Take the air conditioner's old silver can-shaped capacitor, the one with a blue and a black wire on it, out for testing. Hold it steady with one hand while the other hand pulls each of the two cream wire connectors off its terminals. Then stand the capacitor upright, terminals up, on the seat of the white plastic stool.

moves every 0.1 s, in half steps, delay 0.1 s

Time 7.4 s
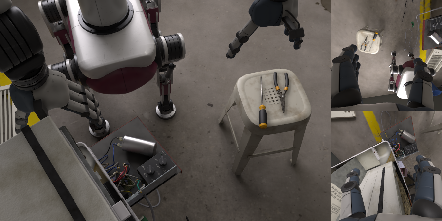C559 R442648331500600500596500527126t500425645i523574647m500574647r477574647e409532374 L549653381500600500404500473126t500576645i523426647m500426647r477426647e528526414

hold
Ri500503499r500503499
Ri500511495r500511495
Ri500520489r500520489
Ri500519489r500519489
Ri500516489r500516489
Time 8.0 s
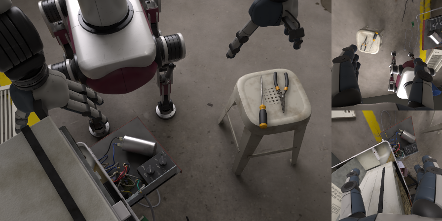C559 R442648331500600500596500527126t500425645i523584642m500574647r477584642e409532374 L549653381500600500404500473126t500576645i523426647m500426647r477426647e528526414

Ri500511491r500511491
Ri500507494r500507494
hold
Rt500501500m500499500 Lt500499500i500501500m500501500r500501500
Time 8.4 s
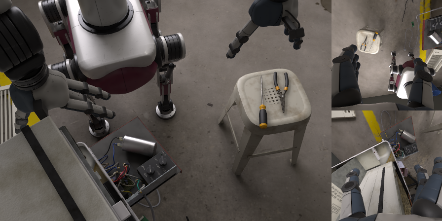C559 R442648331500600500596500527126t500424645i523601630m500574647r477601630e409532374 L549653381500600500404500473126t500576645i523426647m500426647r477426647e528526414

R497506508500502494500t500509500m500491500 L488506495500510500500t500491500i500509500m500509500r500509500
R490512521499506484500t500512500m500488500 L467516489500526500500t500488500i500512500m500512500r500512500
R486518529498510476500t500511500m500489500 L451522484500536500500t500489500i500511500m500511500r500511500
R484520531498510474500t500509499m500490499 L446524482500538500500t500492500i500511500m500511500r500511500
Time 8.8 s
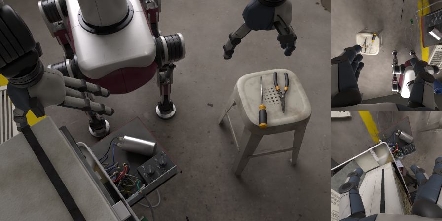C559 R440650334507600499597493525112t500434646i523602629m500563647r477602629e406531374 L545655379500600500401500485112t500566645i523436647m500436647r477436647e527527413

R487520533498510474500t500507499m500489499 L448526482500538500500t500493500i500511500m500511500r500511500
R487518533498510474500t500506500m500489500 L450526482500538500500t500494500i500511500m500511500r500511500
R486518531498510476500t500507500m500488500 L448524482500538500500t500494500i500511500m500511500r500511500
R486518531498508476500t500507500m500487500 L448522482500538500500t500493499i500511500m500511500r500511500
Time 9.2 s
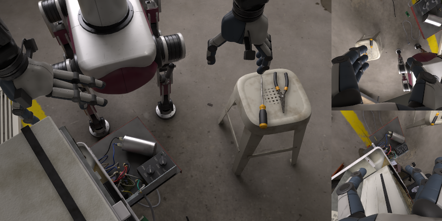C559 R438654341526596496595475518091t500442645i523602629m500550647r477602629e392531372 L534660375500600500401500513091t500558646i523449647m500449647r477449647e523530408

R487520533498508474500t500508500m500488500 L448524482500538502500t500492499i500511500m500511500r500511500
R485522533498510474500t500509500m500488500 L448524482498538502500t500491500i500510500m500510500r500510500
R484522531498510476500t500509500m500488500 L448526482498538500500t500490500i500505500m500505500r500505500
R486520531498510476500t500509500m500488500 L448524482500538500500t500490500i500504500m500504500r500504500
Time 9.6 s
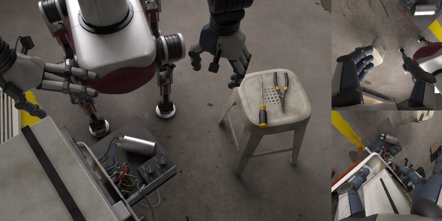C559 R435658347543590492590458512067t500450645i523602629m500535647r477602629e377535369 L523666371500600500408500540070t500550645i523462647m500462647r477462647e518534404

R487520533498508474500t500509500m500488500 L448524482500538500500t500490500
R488522531498508474500t500509500m500488500 L448524482500538500500t500499500i500503500m500503500r500503500
R488524529498510474500t500511500m500489500 L448524482500538500500t500490499i500507499m500507499r500507499
R488526529498510474500t500512500m500495500 L450524482500538502500t500498500i500501500m500501500r500501500
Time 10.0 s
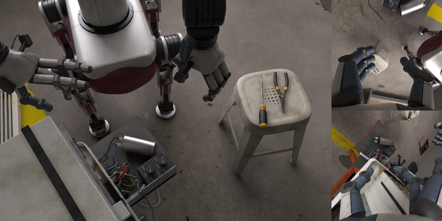C559 R433662354558581487582443507043t500460645i523602629m500521647r477602629e359546367 L512671367501600501423500564059t500542645i523465647m500465647r477465647e512539400

R490528527498508474500t500512500m500496500 L448524482500538502500t500488498i500504499m500504499r500504499
R490530525498508474500t500513500 L450524482498538500500t500499500i500497500m500497500r500497500
R492534523498510474500t500513500 L448526482498538500500
R492538521498510474500t500504499m500494498 L448526482500538500500
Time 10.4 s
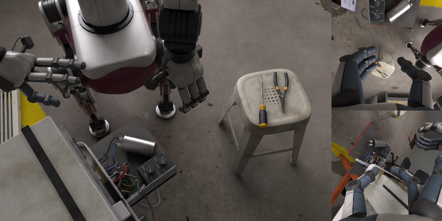C559 R431668359571568482570428503024t500474646i523602629m500516647r477602629e341565370 L501676363500600500444500583050t500535645i523467646m500467646r477467646e506544396

R493542517498510474500t500511495i500497503m500482492r500497503 L448526482500538500500
R493544513498510474500t500504499i500501500m500497499r500501500 L450528482500538500500
R493548509498510474500t500510497i500497503m500491496r500497503 L451530484500538502500e491538485
R492552505496510476500t500500502i500501499m500510504r500501499e472598552 L451534484500538502500e501542484
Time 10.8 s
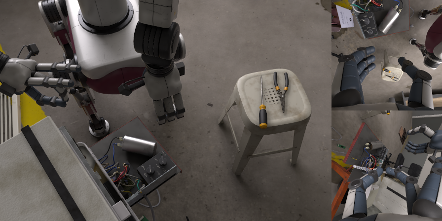C559 R430677362580554475556417499006t500483643i523602630m500506643r477602630e326589380 L490682360500600500469500595054t500537645i523465646m500465646r477465646e500551393

R494556504496510476500t500499502e493582533 L452538482498538500500e505548484
R497556508498510474500e513566511 L452542482498538500500e505554484
R501556510498508472500i500503497r500503497e528558494 L455552484500538500500e505566484
R501554508498508474500 L459562485500538500500e507578483
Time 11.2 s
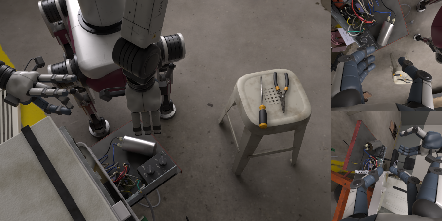C559 R429688363587538468540408497014t500483645i523600631m500514646r477600631e323606387 L480690356500600500497500600054t500537645i523465646m500465646r477465646e501561390

R501556508498510474500 L459570485500538500500e507586487
R499556508498510476500 L459572485498538500500e501590492
R498540506499508482500 L469554490498528500500
R498518502 L486526497498514502500
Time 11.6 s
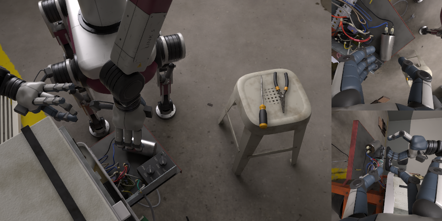C559 R429699365590522462522403497015t500482645i523600631m500515646r477600631e331619385 L471705353500600500525499597054t500537645i523465646m500465646r477465646e502579387

hold
R502500500500500500500 L500500500500500500500
hold
R500500500 L500500500
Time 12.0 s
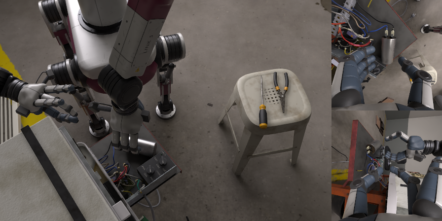C559 R429700365590520461520402497015t500482645i523600631m500515646r477600631e333622386 L470706353500600500528500596054t500537645i523465646m500465646r477465646e501583387

L500506502
L500534502e504534500
L500560502e508564503
L500564502e504566506
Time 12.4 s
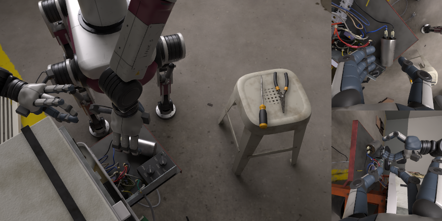C559 R429700365590520461520402496015t500482645i523600631m500515646r477600631e333622386 L470711353500600500528500596054t500537645i523465646m500465646r477465646e502586387

L500552502
L498542504
L500530502
L500516500
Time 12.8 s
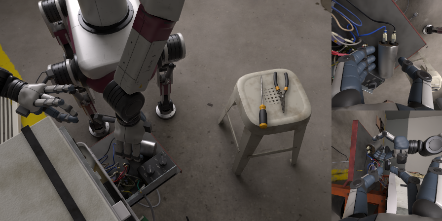C559 R429700365590520461520402497015t500482645i523600631m500515646r477600631e333622386 L470722353500600500528500596054t500537645i523465646m500465646r477465646e502598388

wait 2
Lt500499500i500501500m500501500r500501500
Lt500495500i500505500m500505500r500505500
hold
Lt500495500i500505500m500505500r500505500
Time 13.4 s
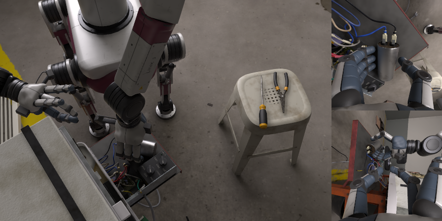C559 R429700365590520461520402497015t500482645i523600631m500515646r477600631e333622386 L470723353500600500528500596051t500536645i523466646m500466646r477466646e501600389

Lt500495500i500505500m500505500r500505500
Lt500498500i500505500m500505500r500505500
Lt500500499i500501500m500501500r500501500
Lt500488497i500504499m500504499r500505499
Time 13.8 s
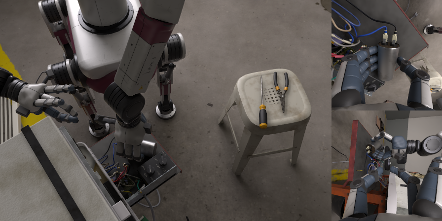C559 R429700365590520461520402497015t500482645i523600631m500515646r477600631e333622386 L470723353500600500528500596043t500533645i523472647m500472647r477472647e501600389

Lt500477493i500509498m500509498r500509498
Lt500470489i500514496m500514496r500514496
Lt500472490
R506504498 L496492498499500508500i500516496m500516496r500516496
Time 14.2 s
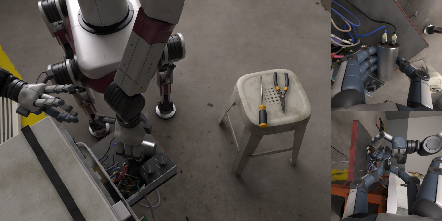C559 R429700365590520461520402497015t500482645i523600631m500515646r477600631e333622386 L470723353500600500528500596040t500529644i523472647m500472647r477472647e501600389

R514510495 L492478495500502522500
R520514494 L487472491498506530500
R519516492 L485476489497506534500
R519516492 L481482489497506536500
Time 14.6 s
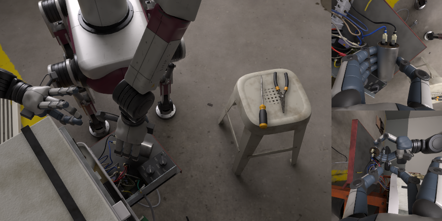C559 R432702364590520461520402497015t500482645i523600631m500515646r477600631e335624385 L468719352484599499530506595039t500529644i523472647m500472647r477472647e509599388

R521516492 L481488489499506536500
R521516492 L481490487499506534500
R519514492 L481492487497506534500
R514510495 L487494491496504526500
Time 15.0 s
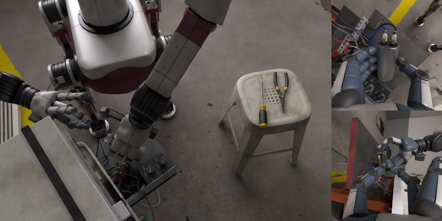C559 R436706362590520461520402497015t500482645i523600631m500515646r477600631e340627383 L463716350460592499532515594039t500529644i523472647m500472647r477472647e523606392

hold
R502502500 L500498498500500504500
R500500500
hold
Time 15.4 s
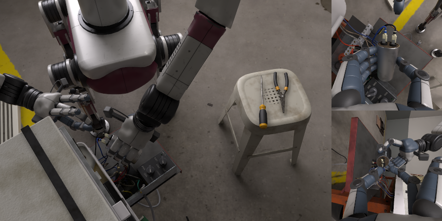C559 R438707362590520461520402497015t500482645i523600631m500515646r477600631e342628383 L462716349452588499531519593039t500529644i523472647m500472647r477472647e528612395

R504502498
R523510490502502498500
R541516483504504498500
R543518483
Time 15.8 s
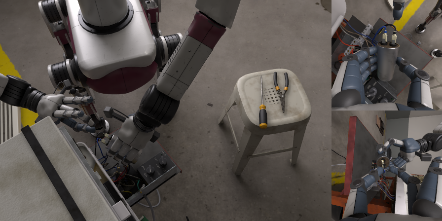C559 R441708360590519461519402496015t500482645i523600631m500515646r477600631e344630382 L462716349452588499531518593039t500529644i523472647m500472647r477472647e528612395

R533516485502502500500
R523514490e520516500
R517510493e512512503
R510506497
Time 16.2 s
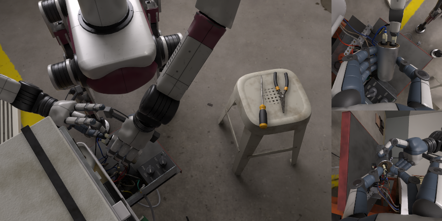C559 R447711357589519460519402494015t500482645i523600631m500515646r477600631e350634381 L462716349452588499531518593039t500529644i523472647m500472647r477472647e528612395

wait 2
Rt500501500i500502498r500502498
Rt500505500m500496500
hold
Rt500505500m500495500
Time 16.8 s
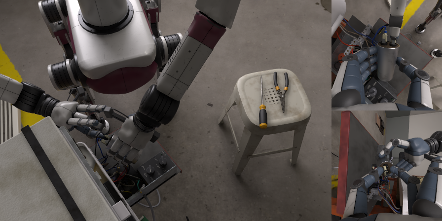C559 R448712357589520460519402494013t500484645i523600632m500514646r477600632e351635381 L462716349452588499531518593039t500529644i523472647m500472647r477472647e528612395

Rm500495500
Rt500500499m500495500
Rm500495500
Rt500503499m500498499
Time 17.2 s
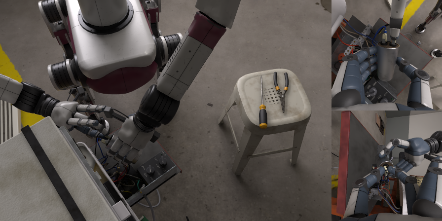C559 R448712357589520460519402494004t500487645i523600632m500509647r477600632e351635381 L462716349452588499531518593039t500529644i523472647m500472647r477472647e528612395

Rt500514495i500501499m500484492r500501499
Rt500523489i500498501m500472482r500498501
Rt500527485i500495504m500465475r500495504
Ri500494504r500494504
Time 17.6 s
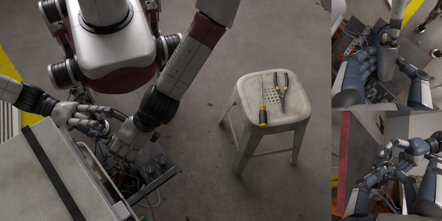C559 R448712357589520460519402494000t500489644i523596635m500506646r477596635e351635381 L462716349452588499531518593039t500529644i523472646m500472647r477472647e528612395

Ri500496503m500465475r500496503
Ri500498501r500498501
hold
Ri500501500r500501500
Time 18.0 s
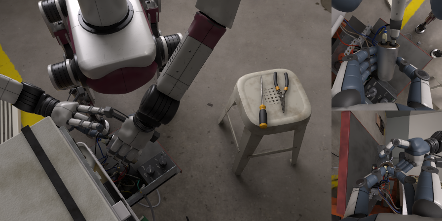C559 R448712357589520460519402494000t500490644i523588641m500506646r477588641e351635381 L462716349452588499531518593039t500529644i523472646m500472647r477472647e528612395

R498498500
R490494505
R481488510i500499500r500499500
R475486512i500497502r500497502
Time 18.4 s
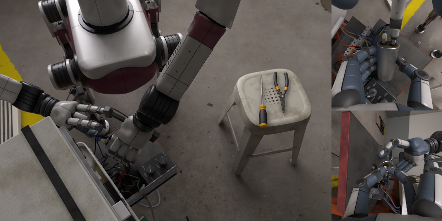C559 R447711357589520460519402494000t500490644i523588640m500506646r477588640e351634381 L461715349451587499531518593039t500529644i523472646m500472647r477472647e528612395

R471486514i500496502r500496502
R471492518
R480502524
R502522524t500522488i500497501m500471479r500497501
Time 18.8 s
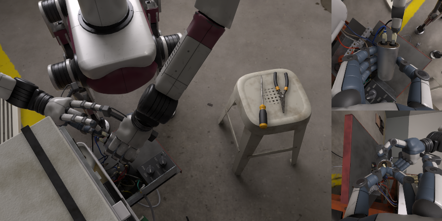C559 R444709360589519460519402494000t500492643i523584642m500502645r477584642e347632382 L460715350451587500531518593039t500530644i523472646m500472647r477472647e527612395

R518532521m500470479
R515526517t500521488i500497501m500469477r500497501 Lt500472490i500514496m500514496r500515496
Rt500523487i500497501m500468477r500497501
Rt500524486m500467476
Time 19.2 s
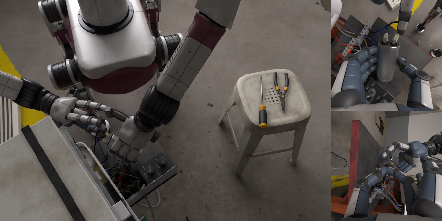C559 R446714362589519459518402495000t500492644i523580644m500503645r477580644e350636383 L462717349452588499532518593039t500530645i523473647m500473647r477473646e528612396

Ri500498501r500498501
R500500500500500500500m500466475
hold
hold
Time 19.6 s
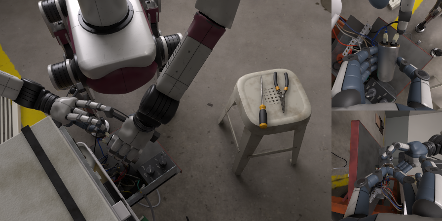C559 R446713362589518459518402495000t500492644i523578645m500503645r477578645e351636383 L462716349452588499532519593039t500530645i523473647m500473647r477473646e527612395

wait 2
Rt500522487i500501499m500469478r500501499
Rt500511494i500510495m500483489r500510495
Rt500497500i500517490m500503499r500517490
Rt500491501i500522486m500512501r500522486
Rt500490501m500513502
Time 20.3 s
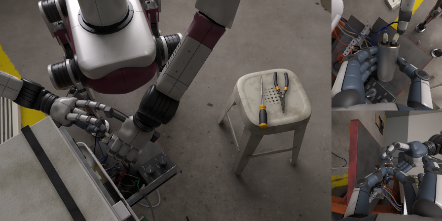C559 R446713362589518459518402495000t500491644i523587640m500504645r477587640e351636383 L462716349452588499532519593039t500530645i523473647m500473647r477473646e527612395

Rm500511502
Rt500497500m500504501
Ri500501499m500500501r500501499
R498496498m500498500
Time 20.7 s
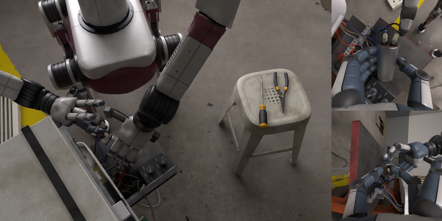C559 R446714362589519459518402495018t500482645i523602630m500518647r477602630e351636383 L462716349452588499531519593039t500530645i523473647m500473647r477473647e528612395

R494490494502500502500
R489486493504498502500
R489482491
R491484489502500502500
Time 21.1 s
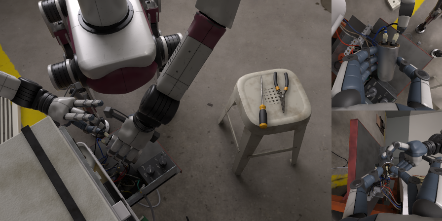C559 R445712361589520460519402493016t500483645i523601630m500516647r477601630e349634382 L462716349452588499531518593039t500530645i523473647m500473647r477473646e528612395

hold
hold
hold
R510506495496498498500
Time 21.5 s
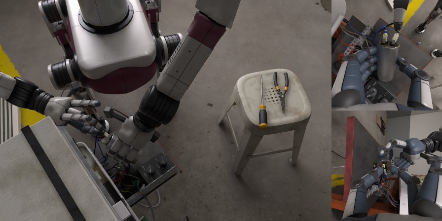C559 R444710360589521460520402492016t500482645i523601630m500516647r477601630e347632381 L462716349452588499531518593039t500530645i523473647m500473647r477473647e528612395

R519510490492496499500
R521512492492496499500
R518510495494498498500
R510506497
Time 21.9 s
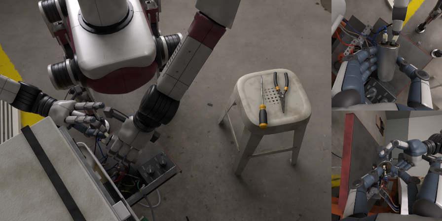C559 R447711358590519461519402497016t500482645i523601630m500516647r477601630e351634381 L462716349452588499531518593039t500530645i523473647m500473647r477473647e528612395

hold
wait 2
Rt500504500m500494500
hold
Rt500504500m500494499
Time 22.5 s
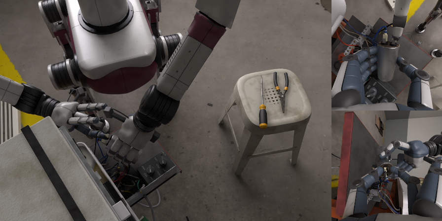C559 R448712358590518461518402498014t500483645i523601630m500515647r477601630e353635381 L462716349452588499531518593039t500530645i523473647m500473647r477473647e528612395

Rt500504500m500494499
Rt500499500m500495500
Rt500499500m500496500
Rt500505498i500501499m500494497r500501499
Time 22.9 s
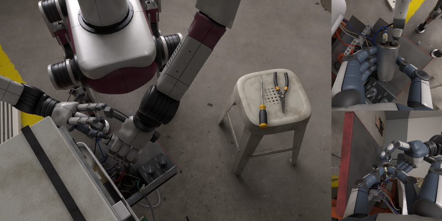C559 R448712358590518461519402498004t500486645i523601630m500508647r477601630e353635381 L462716349452588499531518593039t500530645i523473647m500473647r477473647e528612395

Rt500516493i500498501m500480489r500498501
Rt500525487i500496504m500469478r500496504
R502500500t500526486i500494505m500467476r500494505
Ri500494504m500466476r500494504 Lt500471489r500513497
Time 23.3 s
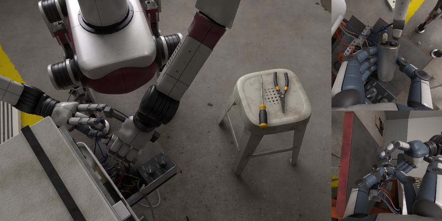C559 R448712358590518461519402498000t500488644i523598634m500505645r477598634e353635381 L462716349452588499531518593039t500530645i523473647m500473647r477473647e528612395

Ri500494504r500494504
Ri500495504r500495504
Ri500493504r500493504
hold
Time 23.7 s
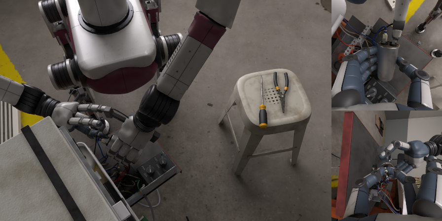C559 R449712358590518461519402498000t500489644i523591638m500505645r477591638e353635381 L462716349452588499531518593039t500530644i523473647m500472647r477472647e528612395

hold
R492496503i500495502r500495502
R485492507i500495503r500495503
R481490512i500495502r500495502
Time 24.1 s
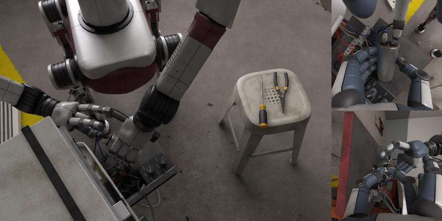C559 R448712358590518461519402498000t500489644i523584642m500505645r477584642e352635381 L462716349452588499531518593039t500530644i523472647m500472647r477472647e528612395

R477488514
R473486516
R469486518
R483490509
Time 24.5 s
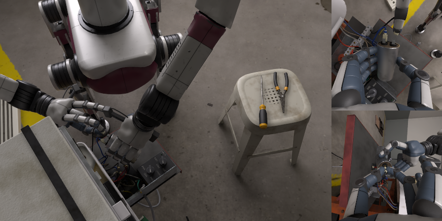C559 R444710360590518461519402498000t500488644i523578645m500505645r477578645e349633381 L462716349452588499531518593039t500530644i523473646m500472647r477472647e528612395

hold
hold
hold
R508512503
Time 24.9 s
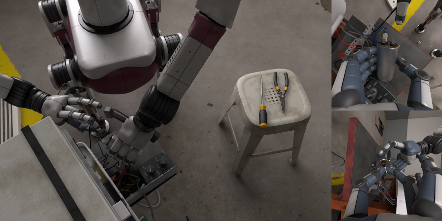C559 R442709361590518461519402498000t500488644i523578644m500505645r477578644e347631382 L462716349452588499531518593039t500530644i523473646m500472647r477472647e528612396

R515522507
R519528509
R517526507e519524511
R510516503
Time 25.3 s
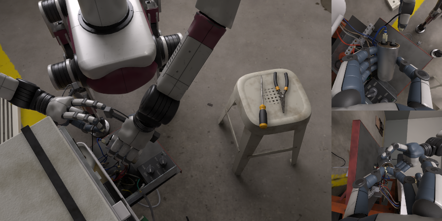C559 R445713362591518461518402498000t500488644i523578644m500505645r477578644e350635382 L462716349452588499531518593039t500530644i523473646m500472647r477472647e528612395

R502506502
hold
hold
R500500500t500513494m500482490
Rt500500501m500499500
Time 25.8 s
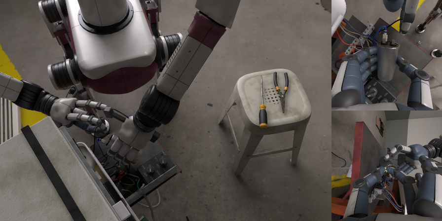C559 R446715363590518461518402498000t500488644i523578644m500505646r477578644e351637383 L462716349452588499531518593039t500530644i523473646m500472647r477472647e528612396

Rt500498500m500501500
Rt500497500m500502500
Rt500497499m500503499
Rt500495500i500507497m500507500r500507497
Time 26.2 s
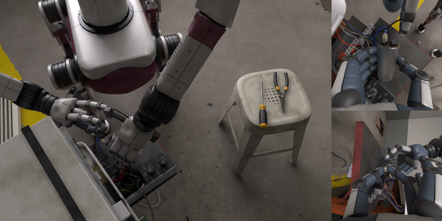C559 R446715363590518461519402498004t500485645i523578644m500507646r477578644e352637383 L462716349452588499531518593039t500530644i523473646m500472647r477472647e528612396

Rt500496500i500515492m500507500r500515492
Rt500499500i500516490m500506501r500516490
R499500514i500513491r500513491
R499498542i500510492r500510492
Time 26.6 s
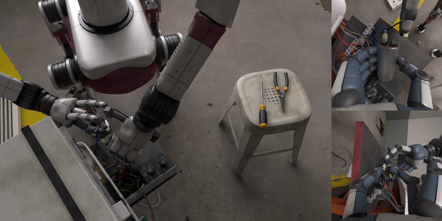C559 R446715363590518461519402498015t500482645i523593637m500514646r477593637e352637383 L462716349452588499531518593039t500530644i523473646m500472647r477472647e528612396

R490484549i500507494r500507494
R472466530i500505496r500505496
R466460499
R472470470
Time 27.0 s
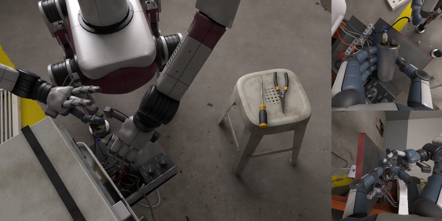C559 R442710370590518461519402498015t500482645i523602629m500515647r477602629e347635385 L462716349452588499531518593039t500530644i523473646m500472647r477472647e528612396

R484484449
R491500437498500502500e503488486
R507510439
R526518452500500500500
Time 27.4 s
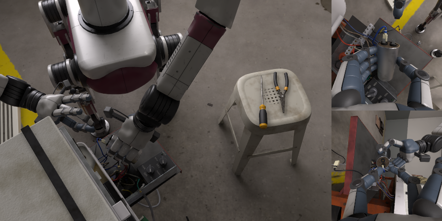C559 R439708360590519461520402499015t500482645i523603629m500515647r477603629e344630382 L462716349452588499531518593039t500530644i523473646m500472647r477472647e528612396

R537520465
R534518479
R523512488
R510506497
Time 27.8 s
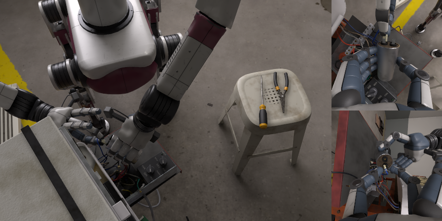C559 R446712353591518461519402499015t500482645i523602629m500515647r477602629e352633379 L462716349452588499531518593039t500530644i523473646m500472647r477472647e528612395

hold
hold
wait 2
R500500500t500504500m500495500
hold
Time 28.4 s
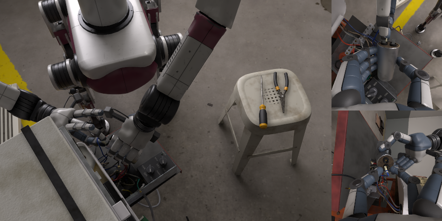C559 R447712353590518461519402499015t500482645i523602629m500515647r477602629e353633379 L462716349452588499531518593039t500530644i523473646m500472647r477472647e528612395

Rt500504500m500495500
Rt500504500m500495500
Rt500504500m500495500
Rt500504500m500495500
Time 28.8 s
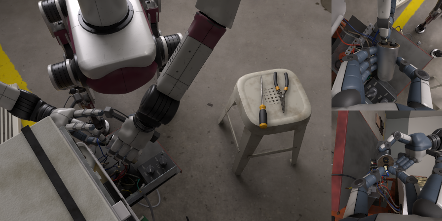C559 R447712353590518461519402498005t500487645i523602629m500510647r477602629e353633379 L462716349452588499531518593039t500530644i523473646m500472647r477472647e528612395

Rt500504498i500499501m500492496r500499501
Rt500514493i500495504m500478487r500495504
Rt500523487i500494505m500466477r500494505
Rt500525486i500494505m500464475r500494505
Ri500494505m500464474r500494505
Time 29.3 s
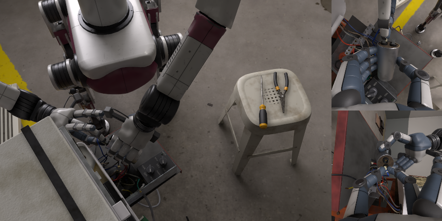C559 R447712353590518461519402499000t500489644i523599632m500507646r477599632e353633379 L462716349452588499531518593039t500530644i523473646m500472647r477472647e528612395

Ri500493505r500493505
Ri500493505r500493505
Ri500493504r500493504
Ri500493504r500493504
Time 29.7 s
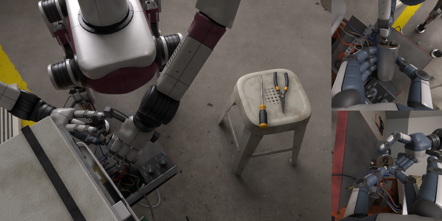C559 R447712353590518461519402499000t500490644i523591638m500507646r477591638e353633379 L462716349452588499531518593039t500530644i523473646m500472647r477472647e528612395

Ri500493504r500493504
Ri500493504r500493504
hold
R494498502
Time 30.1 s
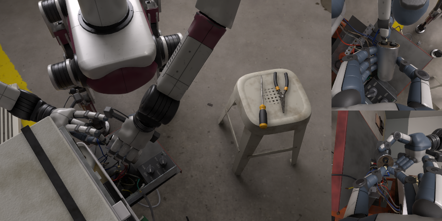C559 R447712353590518461519402499000t500490644i523583643m500507646r477583643e353633379 L462716349452588499531518593039t500530644i523473646m500472647r477472647e528612395

R488494505
R483492507
R479490508
R475488510
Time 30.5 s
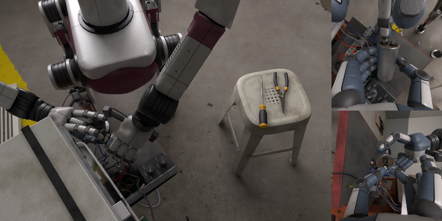C559 R445711353590518461519402498000t500490644i523580644m500507646r477580644e352633379 L461715349451587499532518593039t500530644i523473646m500472647r477472647e528612395

R471488512 Lr500515496
R471494516t500525485i500499500m500464474r500499500
R477504518
R503522514i500498500r500498500
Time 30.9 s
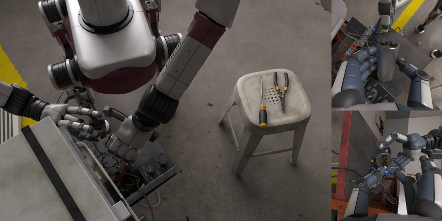C559 R441710355590519461520402498000t500489644i523580645m500505646r477580645e348631380 L462716349452588499531519593039t500530644i523473646m500472647r477472647e528612395

R519534509e525532510
R518526505
hold
hold
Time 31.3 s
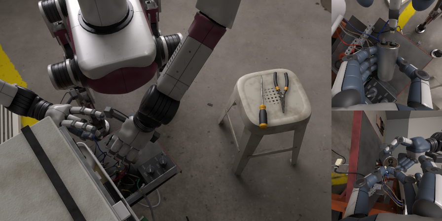C559 R443715358590518461519402498000t500490644i523577645m500506646r477577645e351635382 L462716349452588499531518593039t500530644i523473646m500472647r477472647e528612395

hold
Rt500519490m500472482
Rt500507497m500489495
Rt500499500m500501500
Rt500498500m500502500
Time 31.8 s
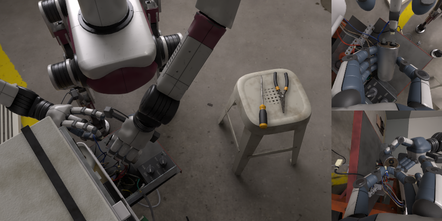C559 R443715357590518461519402499000t500489644i523577645m500507646r477577645e351635382 L462716349452588499531518593039t500530644i523473646m500472647r477472647e528612395

Rt500497500m500502500
Rt500496500m500503500
Rt500492500i500511495m500509500r500511495
Ri500514493m500508500r500514493
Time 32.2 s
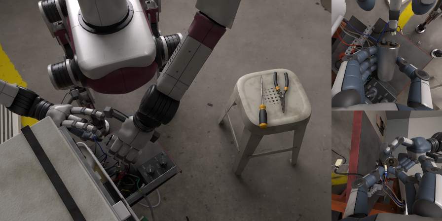C559 R443715357590518461519402499008t500485645i523578645m500510646r477578645e351635382 L462716349452588499531518593039t500530644i523473646m500472647r477472647e528612395

Rt500497500i500517490r500517490
Ri500514490r500514490
R498500504i500511492r500511492 L504496502498498500500
R494500525 L519478515493486507500
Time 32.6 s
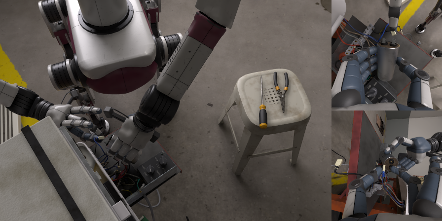C559 R443715358590518461519402499019t500480645i523597634m500517646r477597634e351635382 L462716349452588499531519593039t500530644i523473646m500472647r477472647e528612395

R490498547i500503497r500503497 L534458527489474513500
R484486553i500501499r500501499 L549458538485468517500
R478476550 L554470544485468517500
R473468542 L558484548485468517500
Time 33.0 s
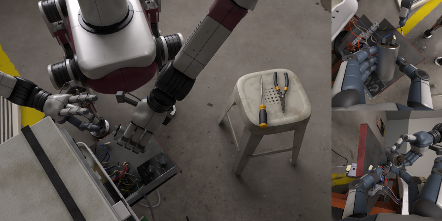C559 R440713366590519461520402498019t500480645i523602630m500517646r477602630e348635384 L470709355446582481511529595039t500530644i523473646m500472647r477472647e540602397

R473462540 L560488549485468517500
R473460538e455474518 L562494551485468517500
R473460536 L562496549485468517500
R473460536 L562502549485468515500
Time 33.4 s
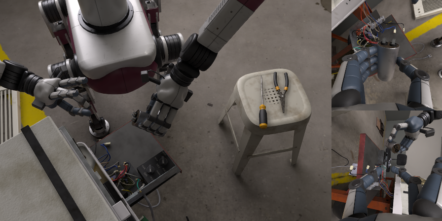C559 R435705375590519461520402498019t500480645i523602629m500517646r477602629e339630387 L482706365443572460485539591039t500530644i523473646m500472647r477472647e553597404

R475464534 L560506549485468515500
R484478521 L560510549485468517500
R495492508 L560514547485468517500
L560520547485468517500
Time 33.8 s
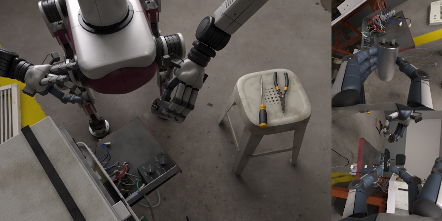C559 R430699381590519461520402498019t500480645i523602629m500517646r477602629e332625389 L495708375448560439459545580039t500530644i523473646m500472647r477472647e567605419

L558522548485468515500
R500500500 L558524548485468515500
L558526548483468517500
L558528548483468517500
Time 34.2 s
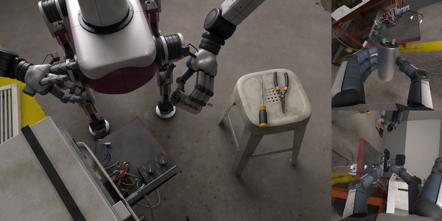C559 R430699381590518461519402498019t500480645i523602629m500517646r477602629e332625389 L506711383456549424440547565039t500530644i523473646m500472647r477472647e573615434

L556526548485466515500
L556526546485466515500
L558526546485468515500
L558526546485468517500
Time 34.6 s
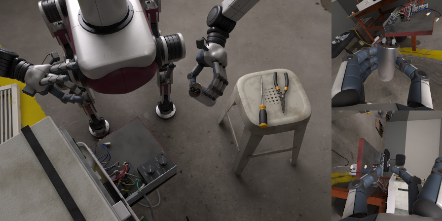C559 R430699381590518461519402498019t500480645i523602629m500517646r477602629e332625389 L519717393471535411421544542039t500530644i523473646m500472647r477472647e573626445

L556526548485466517500
L556524548485466515500
L556526546485466515500
L556526544485466515500
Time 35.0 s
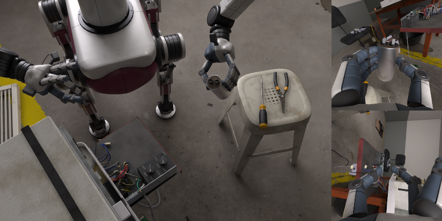C559 R430699381590518461519402498019t500480645i523602629m500517646r477602629e332625389 L533723404493521402408536514039t500530644i523473646m500472647r477472647e569636454

L556526544485466515500
L556526544485466515500
L556526544485466517500
L556526544485466517500
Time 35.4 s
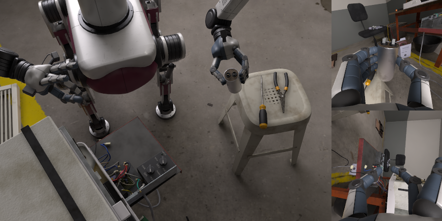C559 R430699381590518461519402498019t500480645i523602629m500517646r477602629e332625389 L546728413515510402404525488039t500530644i523473646m500472647r477472647e562645461

L556526544485466515500
L555526542485466515500
L557526542485466517500
L557526542485466517500
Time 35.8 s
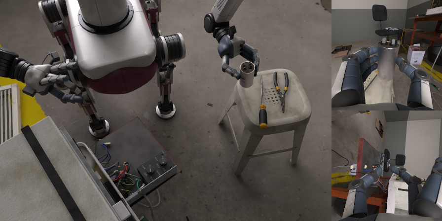C559 R430699381590518461519402498019t500480645i523602629m500517646r477602629e332625389 L558733423537502407407511464039t500530644i523473646m500472647r477472647e553653468

L551524538487468515500
L532516524493478511500
L513506507
hold
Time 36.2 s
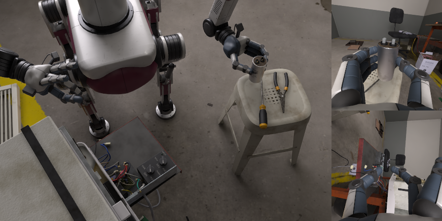C559 R430699381590518461519402499019t500480645i523602629m500517646r477602629e332625389 L567737430553499415415499447039t500530644i523473646m500472647r477472647e545659473

L500500498
hold
R500506502e507502487 L498508502e500506498
R498524506502500502500e527514458 L498524506502500500500e499522482
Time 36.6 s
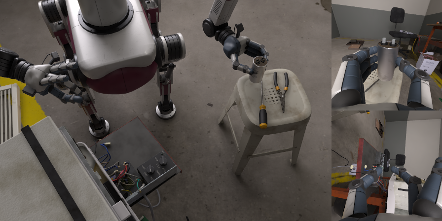C559 R430699381590518461519402499019t500480645i523602629m500517646r477602629e332625389 L567737430553499415415499447039t500530644i523473646m500472647r477472647e545658473

R498544506504500502500e545530432 L497542510504500500500e501540464
R498552502e552542426 L498550506e499552458
R500550500e553548430 L500550502e495556460
R502540496e551546436 L502540494e501552458
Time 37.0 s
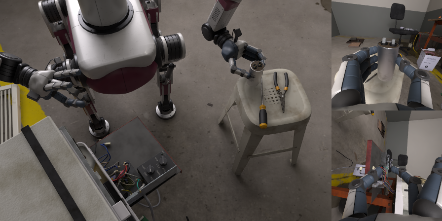C559 R430708382590520462520402496019t500480645i523602629m500517646r477602629e340631378 L567745432553501415415500447039t500530644i523473646m500472647r477472647e544666468

R504526494498500498500e545538440 L503526490498500500500e512542455
R503508492496500498500e542518452 L503508486496500500500e509522463
R502498494e528502474 L503498490496500498500e501508482
R500496498
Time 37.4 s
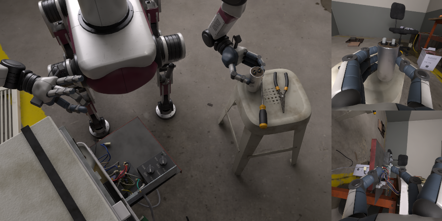C559 R430713381590519462519402498019t500480645i523602629m500517646r477602629e350638365 L567751429553499415415499447039t500530644i523473646m500472647r477472647e546675459

hold
hold
L500500502
L500502502
L500506500
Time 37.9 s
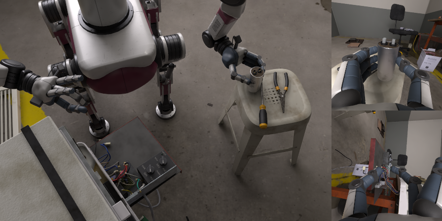C559 R430713381590518461519402498019t500480645i523602629m500517646r477602629e351638364 L567751429553499415415499447039t500530644i523473646m500472647r477472647e545675459

L500508500
L500510502
L500512502
L498510500
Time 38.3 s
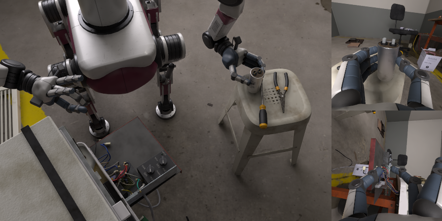C559 R430713381590518461519402498019t500480645i523602629m500517646r477602629e351638365 L568752430553499415415499447039t500530644i523473646m500472647r477472647e543676460

L500510500
L500510500
R500500500 L500500500
hold
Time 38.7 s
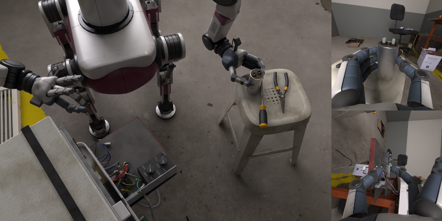C559 R430713381590518461519402498019t500480645i523602629m500517646r477602629e351638365 L568754429553498415415499447039t500530644i523472646m500472647r477472647e540677461

L500500500
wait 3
Lt500475491i500514496m500513496r500513497
Lt500488497i500506499m500506499r500506499
Lt500501500i500499500m500499500r500499500
Lt500502500i500498500m500498500r500498500
Lt500503500i500497500m500497500r500497500
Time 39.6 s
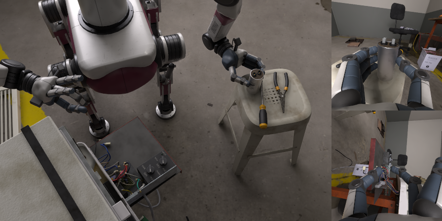C559 R430713381590519461519402498019t500480645i523602629m500517646r477602629e351638365 L568754429553499415415499447043t500531645i523471647m500471647r477471647e541677461

L498500500t500503500i500497500m500497500r500497500
Lt500509500i500491500m500491500r500491500
hold
hold
Li500497500
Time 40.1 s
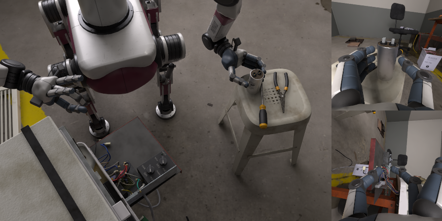C559 R430713381590519461519402498019t500480645i523602629m500517646r477602629e351638364 L567754429553499415415499447057t500538645i523464647m500463647r477463647e541677461

hold
L493498513
L484494527
L473486544
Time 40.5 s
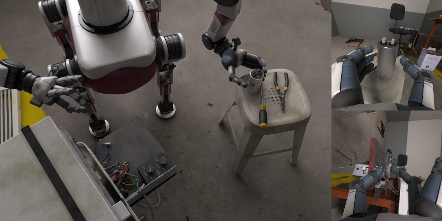C559 R430713381590519461519402498019t500480645i523602629m500517646r477602629e351638364 L567753430553499415415499447062t500541645i523461647m500461647r477461647e541677461

L466478557e518492525
L465466559502500500500e543478559
L468452551500500500500e558462580
L475436542e559454582
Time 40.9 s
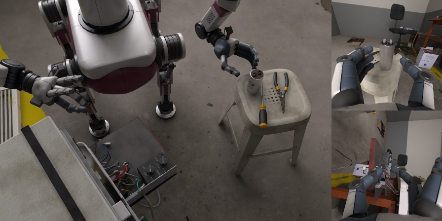C559 R430713381590519461519402498019t500480645i523602629m500517646r477602629e351638364 L560749441553500415415500447062t500541645i523461647m500461647r477461647e546675467

L477428540e552450578
L482440529e539458559
L491468515
hold
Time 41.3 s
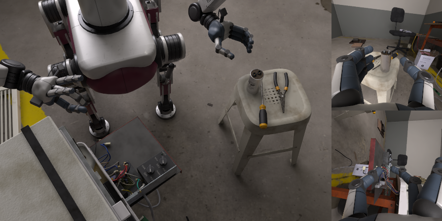C559 R430713381590518461519402498019t500480645i523602629m500517646r477602629e351638365 L555736449554500416416499446062t500541645i523461647m500461647r477461647e557665482

hold
hold
hold
hold
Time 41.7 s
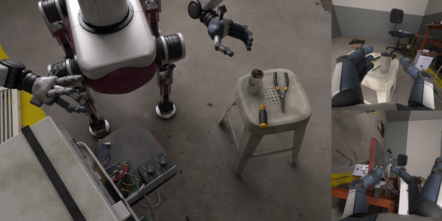C559 R430713381590518461519402498019t500480645i523602629m500517646r477602629e351638364 L555735450553499415415499447062t500541645i523461647m500461647r477461647e557665483

hold
hold
hold
hold
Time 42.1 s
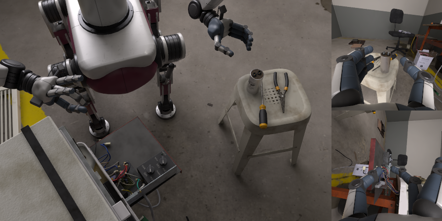C559 R430713381590519461519402498019t500480645i523602629m500517646r477602629e351638364 L555735450553499415415499447062t500541645i523461647m500461647r477461647e557665483

hold
hold
hold
hold
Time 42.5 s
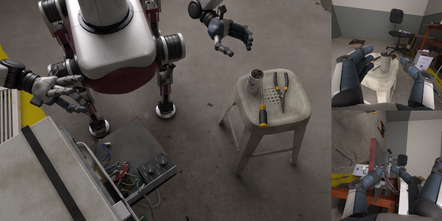C559 R430713381590519461519402498019t500480645i523602629m500517646r477602629e351638364 L555735450553499415415499447062t500541645i523461647m500461647r477461647e557665483

done
